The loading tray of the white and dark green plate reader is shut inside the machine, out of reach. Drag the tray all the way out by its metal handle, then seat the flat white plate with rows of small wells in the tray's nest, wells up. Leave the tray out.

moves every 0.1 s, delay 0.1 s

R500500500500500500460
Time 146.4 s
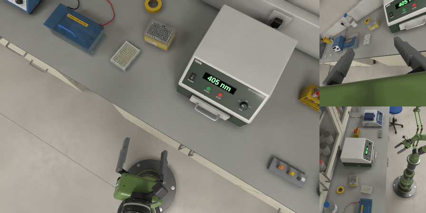C577 R487657263510545589589536472104

R502501503500499499460
R506502507500497497460
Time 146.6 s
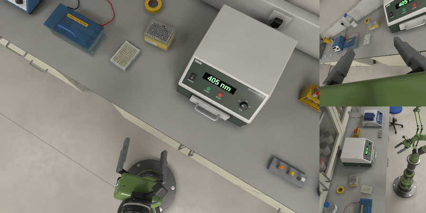C577 R487657263510545589589536472098

R512506515499494493460
R518510523498490489460
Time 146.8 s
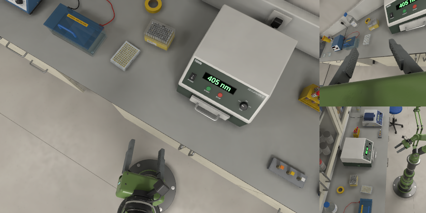C577 R489657264509545589590534474071

R523514528498487486460
R525515528499486485473
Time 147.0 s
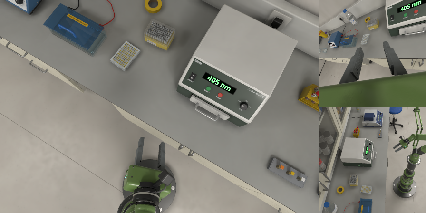C577 R493659269506546589594526480043

R526517526499486484500
R526520525499486483500
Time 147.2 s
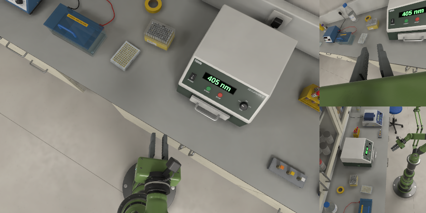C577 R498662275502546589598517489023

R527522523498486483500
R527524521498486484500
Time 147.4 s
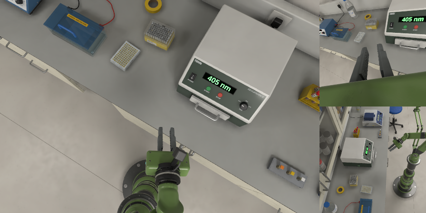C577 R503667279499547588600506498023

R527525518498486484500
R527527516499486484500
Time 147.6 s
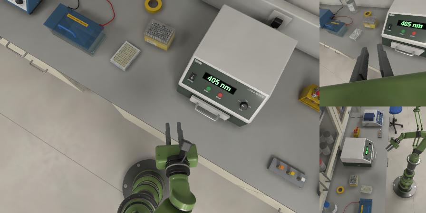C577 R510673284495550587599493510023

R528529514499486484500
R529531513498486484500
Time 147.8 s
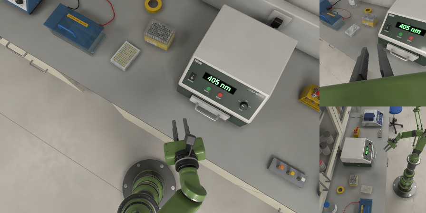C577 R515678287492551586597483520023

R529533511498486484500
R528534508498487484500
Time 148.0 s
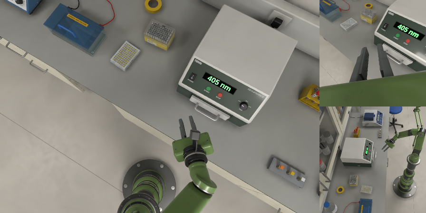C577 R519683289490553584593475527023

R529537506498486484500
R529538504498486484500
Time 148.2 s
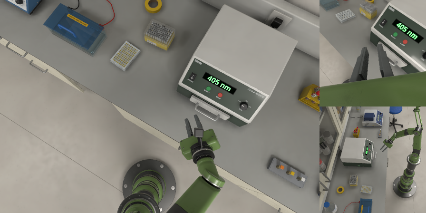C577 R526692291487556582585464538023

R530540502498486484500
R531541500498487484500
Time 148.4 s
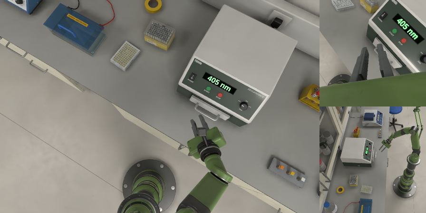C577 R531697291486557581579458544023

R529542500498487484500
R527542500498486484500
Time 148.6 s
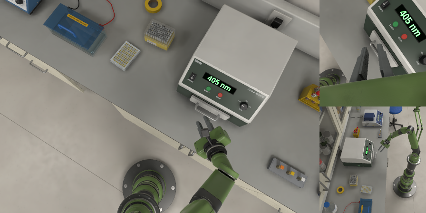C577 R538708291484561578568449553023

R520540505498486485500
R514538511498487485500
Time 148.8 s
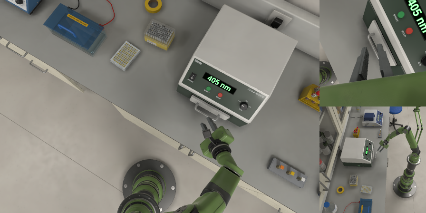C577 R543716291483563575556443560023

R506531515499489487500
R501521513499492491500
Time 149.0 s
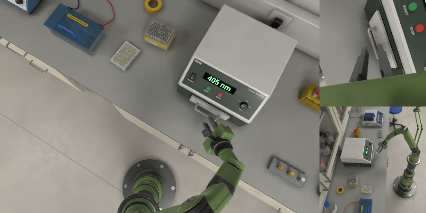C577 R544721294483565574548440564023

R499511509499496495500
hold
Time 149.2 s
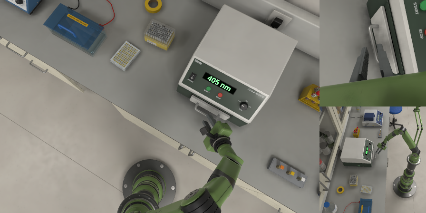C577 R544725296483567573541438567023

R500501501500500499500
hold
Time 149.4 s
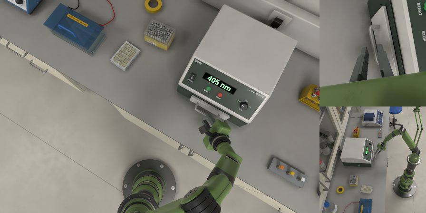C577 R544725297483567572540438567023

hold
R499503504
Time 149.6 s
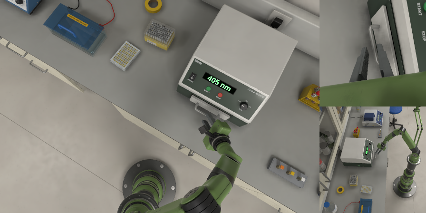C577 R544725297483567572540438567023

R498506508
R498508511
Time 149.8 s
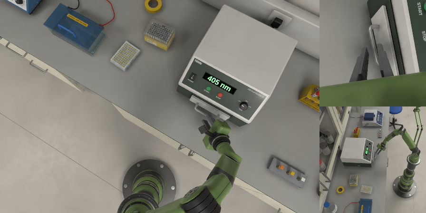C577 R544726298484567572540438567023

R498508510
R498508509
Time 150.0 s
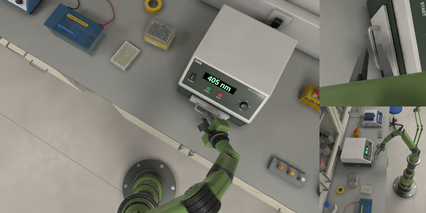C577 R544728300483567572540438567023

R498507508
R499505505
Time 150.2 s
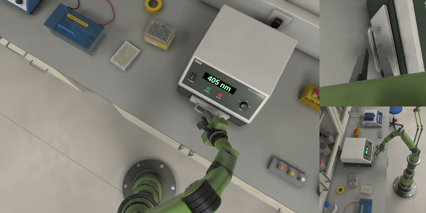C577 R543729301483567572540438567023

hold
hold
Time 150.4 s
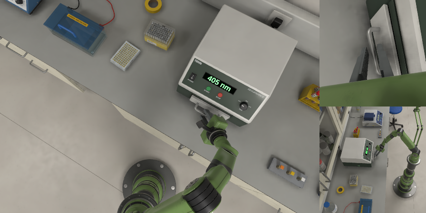C577 R543730302483567572540438567023

R500499500500500500477
hold
hold
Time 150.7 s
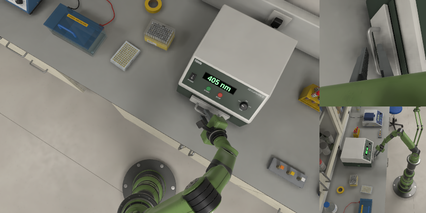C577 R543730302483567572540438567023

hold
hold
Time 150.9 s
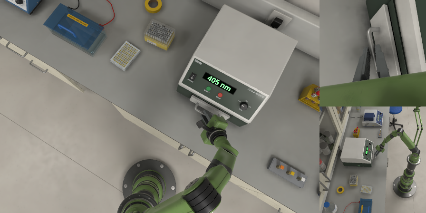C577 R543730302483567572540438567010

hold
R500501499
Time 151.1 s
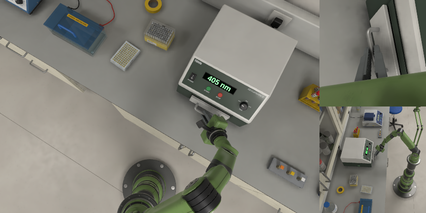C577 R543730302483567572540438567009

R497501495
R493501488
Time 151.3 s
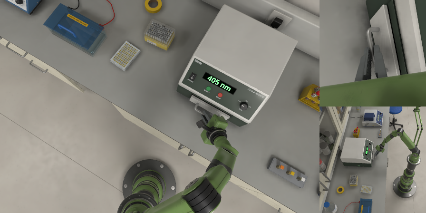C577 R543730302483567572540438567009

R487501477
R481501467
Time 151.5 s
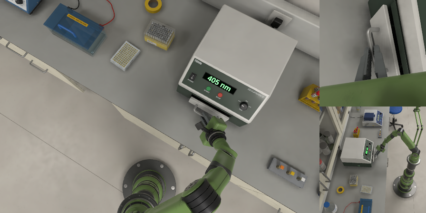C577 R540730298483567572540437567009

R477501460
R475501457
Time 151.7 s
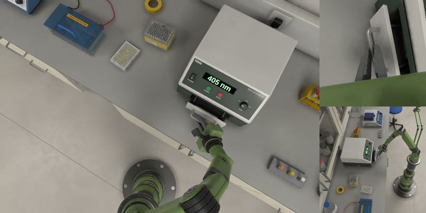C577 R537730293484567572540437567009

R476501459
R478501463
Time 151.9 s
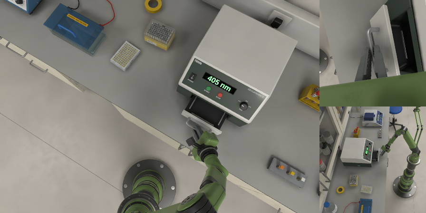C577 R532730285484567572540437567009

R483501472
R488501480
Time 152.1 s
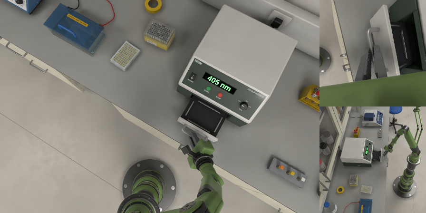C577 R528730278484567572540437567009

R492501487
R494501490
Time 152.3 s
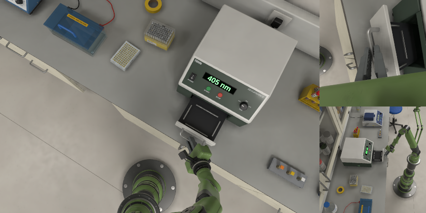C577 R526730275484567572540437567009

hold
hold
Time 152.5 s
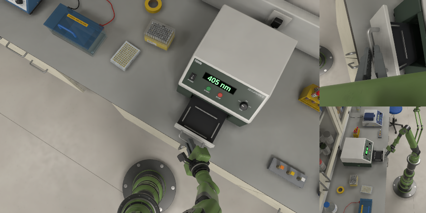C577 R526730274484567573540437567009

R500500500500500500500
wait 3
R500500500500500500514
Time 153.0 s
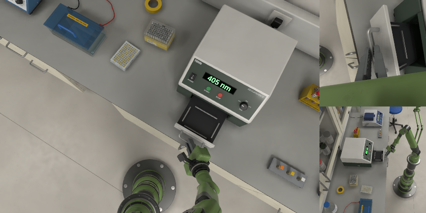C577 R526730274484567572540437567009

hold
hold
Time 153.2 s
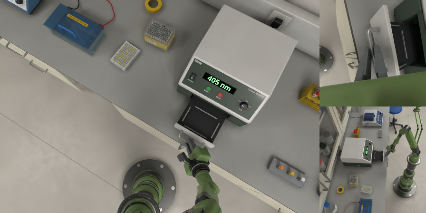C577 R526730274484567572540437567014

hold
hold
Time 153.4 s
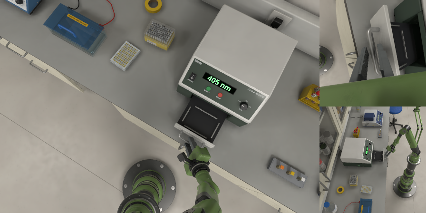C577 R526730274484567572540437567023

R496495496500500501500
R492490492500501501500
R486479495498504504500
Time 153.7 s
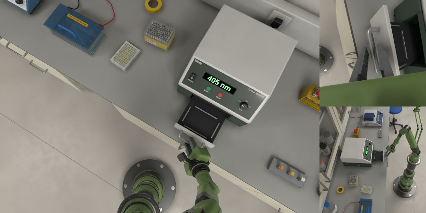C577 R525729273483567572540437567023

R481470503496509507500
R475466517495513510500
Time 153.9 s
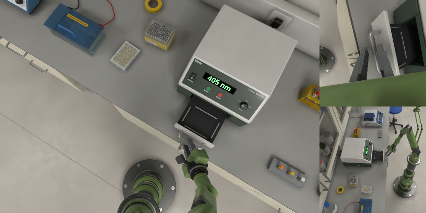C577 R523726272484567572542439567023

R472470529495515510500
R471476539495516510500
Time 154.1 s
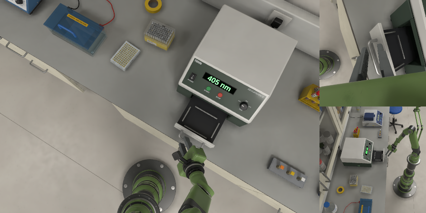C577 R517718276486569571554445564023

R472481544496517510500
R474486545496518511500
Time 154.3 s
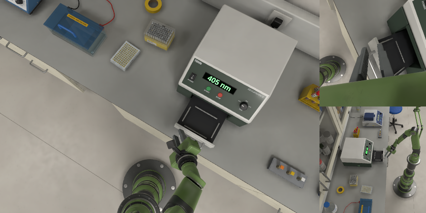C577 R513714282488571570561450561023

R475491545497518511500
R476495545497518510500
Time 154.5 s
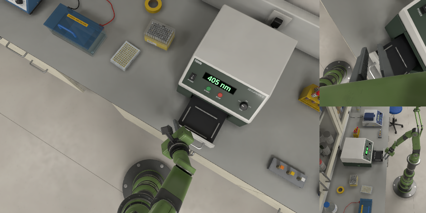C577 R507712290492572569571456554023

R476498546497518509500
R477500546498518509500
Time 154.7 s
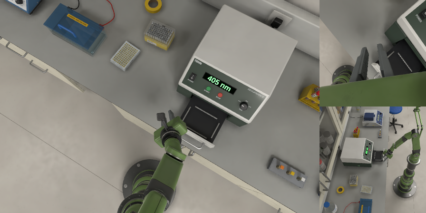C577 R503710299495573568580462546023

R477502546499519508540
R476505547499519507540
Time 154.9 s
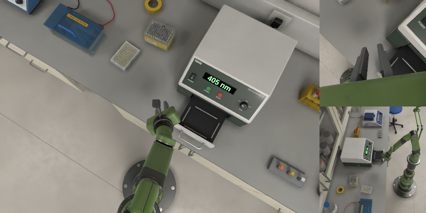C577 R498710308499574567587468536023

R474507547499519506540
R473509547501519506540
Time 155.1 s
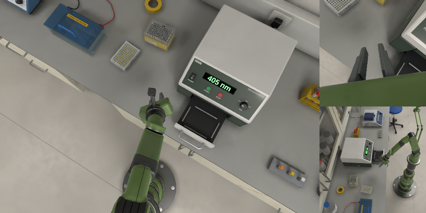C577 R493711317505574567593472525032

R473509547503520505540
R473510547505520504540
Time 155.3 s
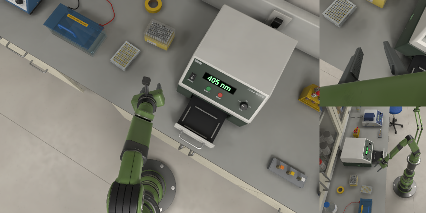C577 R487714329512575565597477510066

R472511547506519504500
R472513545507518504500
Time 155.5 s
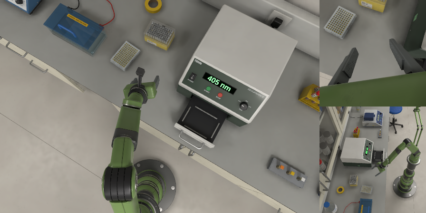C577 R483715336517574566598478499088

R472514542507518503500
R472515540509518502500
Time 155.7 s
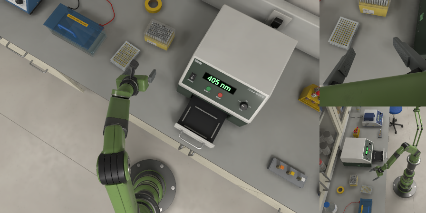C577 R477718345524571566597481486099

R473516538510517502500
R474516536511516502500
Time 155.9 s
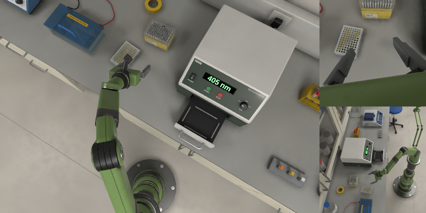C577 R470721355533567566594484470099

R476515534511516503500
R477514530511515503500
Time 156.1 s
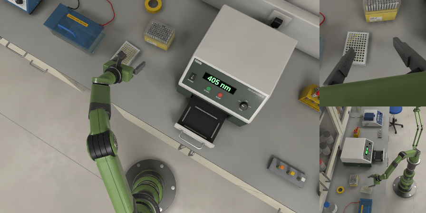C577 R465725362539563567590488458099

R480513527511514503500
R484510520510511502500
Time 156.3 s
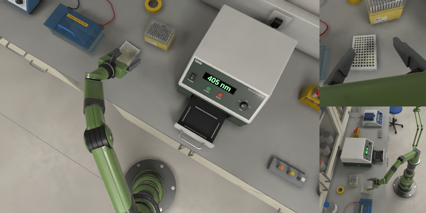C577 R462727366544560567587492451099

R489507514507508502500
R495502507
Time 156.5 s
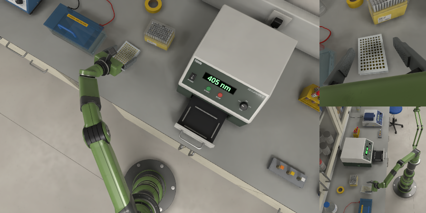C577 R458729371549555567581498442099

R498501503502501501500
hold
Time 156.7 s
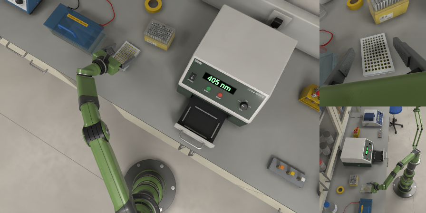C577 R457730372550555567580499440099

hold
hold
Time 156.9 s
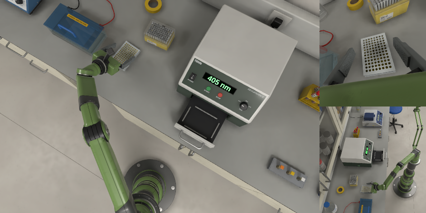C577 R457730372550554567580500440099

R501504501
R502509503
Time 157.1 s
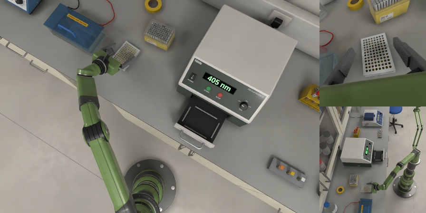C577 R457730372550554567580500440099

R503513503
R502514502
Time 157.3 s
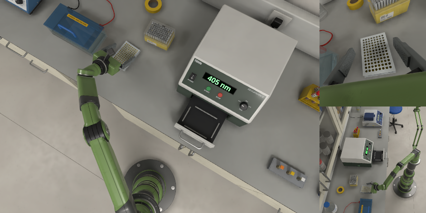C577 R458731373550554567580500440099

R501512501
R500509501
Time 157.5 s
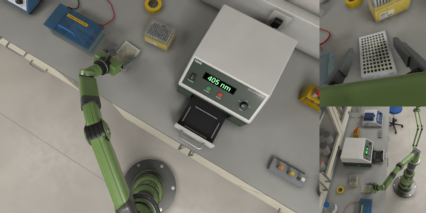C577 R458734373550554567580500440099

R500505500
R500503500
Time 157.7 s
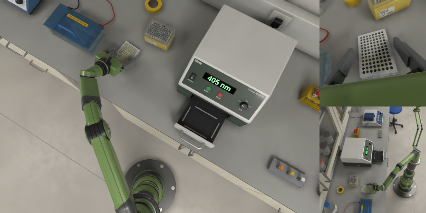C577 R458736373550554567580500440099

R500501500499499501500
R500500500499499501479
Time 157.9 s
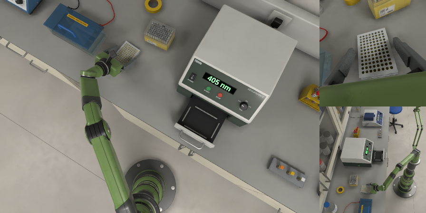C577 R458737373550554567580500440099

R501499500500500500500
hold
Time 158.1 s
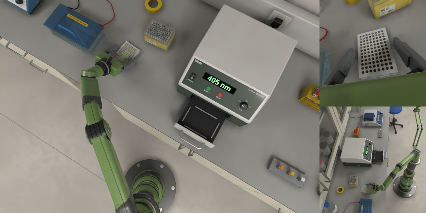C577 R458737373549555567581500441099

hold
hold
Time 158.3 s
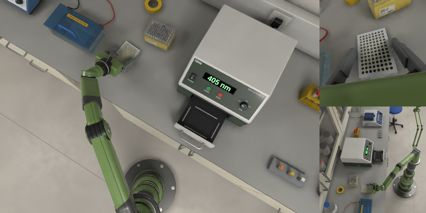C577 R458737373550555567580500441082

hold
R500499500
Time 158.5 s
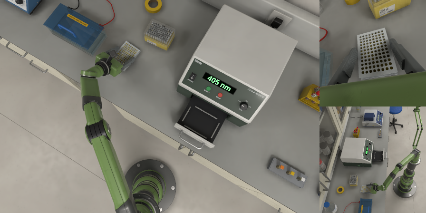C577 R458737373550555567580500441082

R500492499
R502484497500502500500
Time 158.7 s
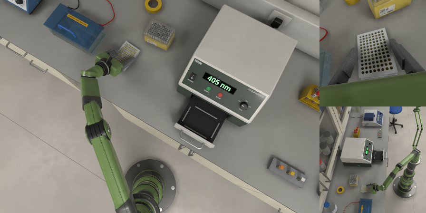C577 R458737373550555567580500441082

R507473488500508500500
R512467477500515500500
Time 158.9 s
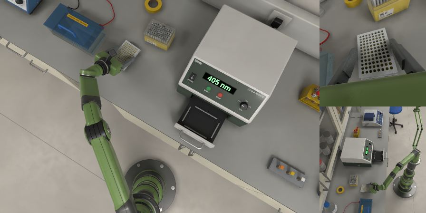C577 R459731371552555565578500437082

R517466467500519500500
R521470460500521500500
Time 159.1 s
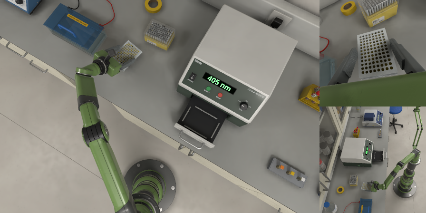C577 R462724365560555559570501428082

R524478453499522500500
R526484447499522500500
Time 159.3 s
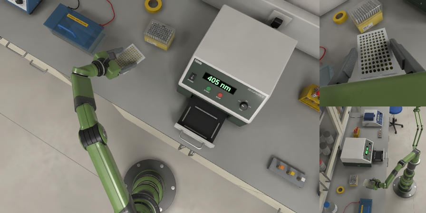C577 R467719357567555549559501419082

R528490445500522499500
R531493443500522499500
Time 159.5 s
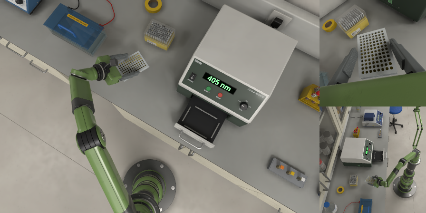C577 R470718349572555542550500413082

R533495446500522500500
R536496448499523500500
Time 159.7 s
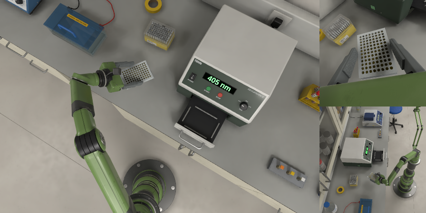C577 R476716338578554531537500407082

R539497453499523500500
R543498456500523500500
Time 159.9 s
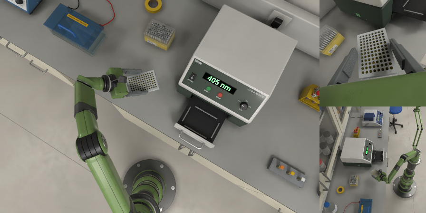C577 R483716328581555519523500403082

R547498461500522499500
R550500464500522499500
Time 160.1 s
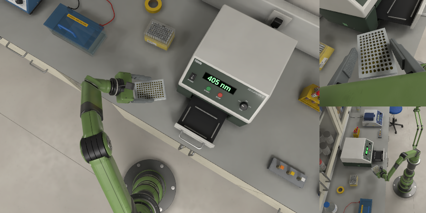C577 R492715320583555507508501400082

R551500467500522500500
R553500468500522500500
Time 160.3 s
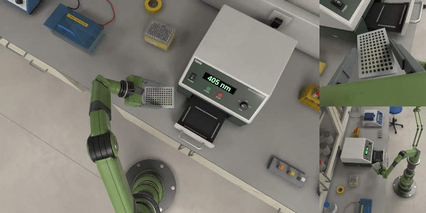C577 R504715311583555492490500401082

R552500469499522500500
R552500469499521500500
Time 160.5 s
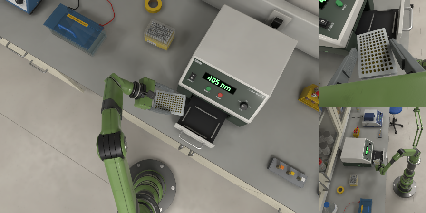C577 R514715305581555479475500403082

R552501469500520500500
R552502470500518499500
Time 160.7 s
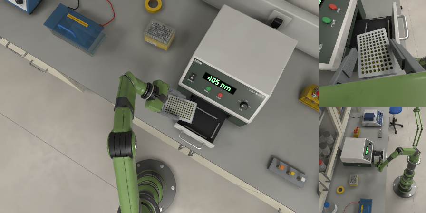C577 R524715299577555468462500407082

R549505475500514499500
R543509481500510500500
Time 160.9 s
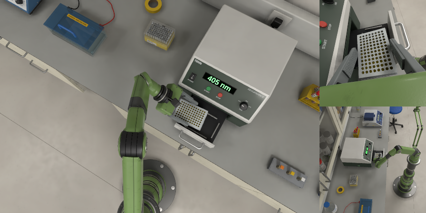C577 R532716294574555461454500411082

R530515488500505500500
R516517494
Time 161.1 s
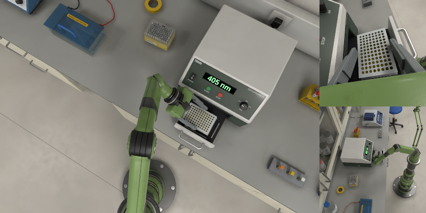C577 R540718291572555457448500414082

R504512498
R501505500
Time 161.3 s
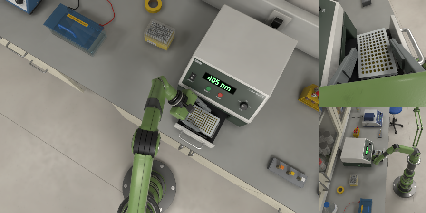C577 R542721290572554457448500414082

hold
hold
hold
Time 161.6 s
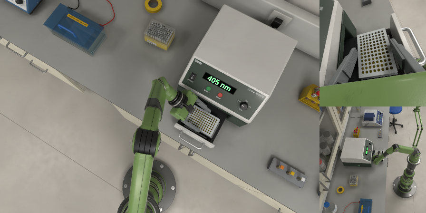C577 R542722290572554457448500414082

R499504499
R499507498
R499509499
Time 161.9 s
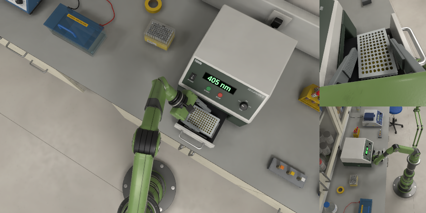C577 R542722290572555457448500414082

R499508500
R500507500
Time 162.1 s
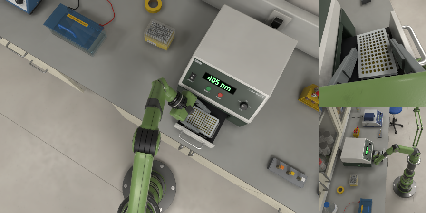C577 R542724290572554457449500414082

R500506500
hold
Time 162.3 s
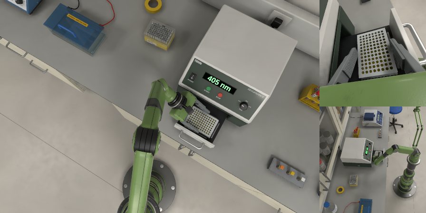C577 R542726290572554457449500414082

hold
hold
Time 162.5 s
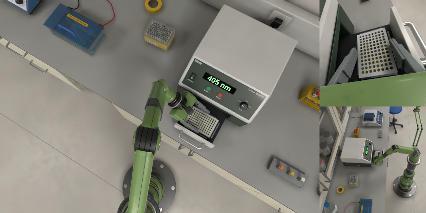C577 R542726290572554457449500414082

R500501500500500500510
R500501500500500500506
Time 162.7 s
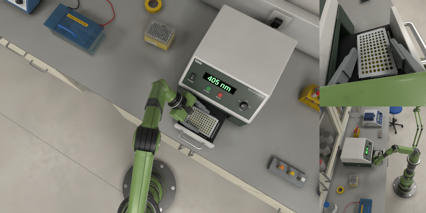C577 R542726290572554457448500414082

hold
hold
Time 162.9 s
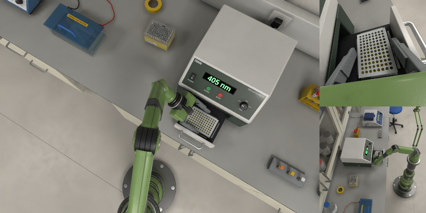C577 R542726290572554457448500414090

R500496499
R500490499
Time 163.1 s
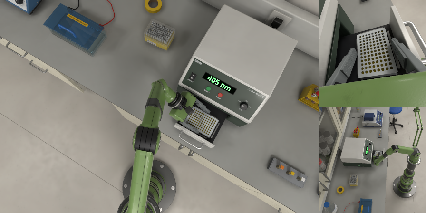C577 R542726290572554457449500414088

R500478500
R500465500
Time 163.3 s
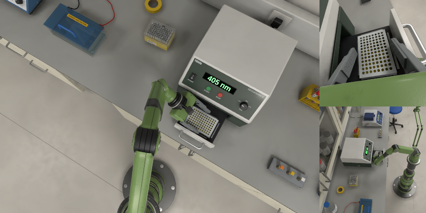C577 R542724289572554457449500414088

R498455497
R494453490
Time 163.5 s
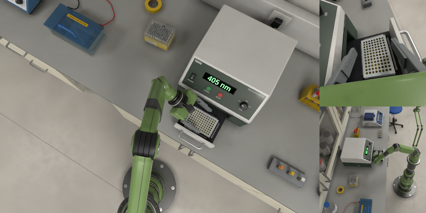C577 R542716289572555457449500414088

R492459486500500500516
R492471487
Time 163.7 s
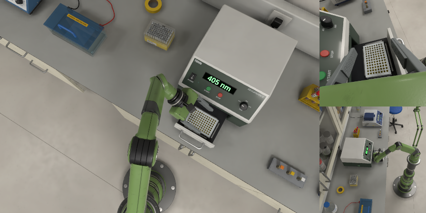C577 R540707287572555457449500414088

R495483491
hold
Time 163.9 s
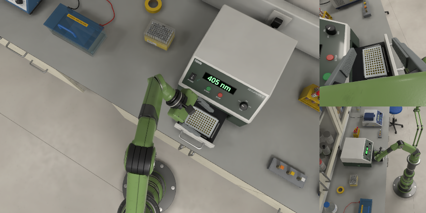C577 R539702285572555457449500414099

hold
R500500500
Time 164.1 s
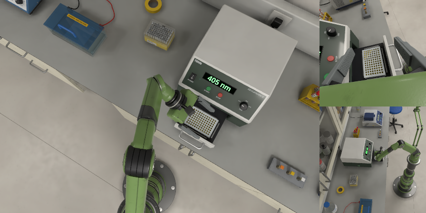C577 R539701284572555457449500414104

hold
hold
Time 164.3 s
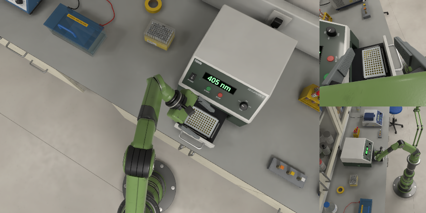C577 R539701284572555457449500414104

hold
hold
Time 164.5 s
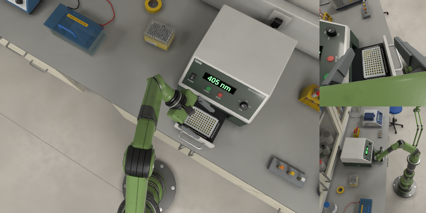C577 R539701284572555457449500414104

hold
hold
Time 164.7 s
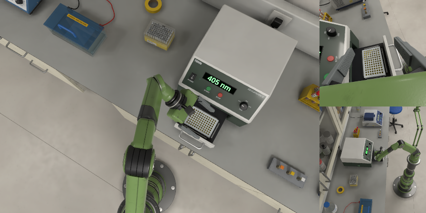C577 R539701284572555457449500414104

hold
hold
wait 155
done
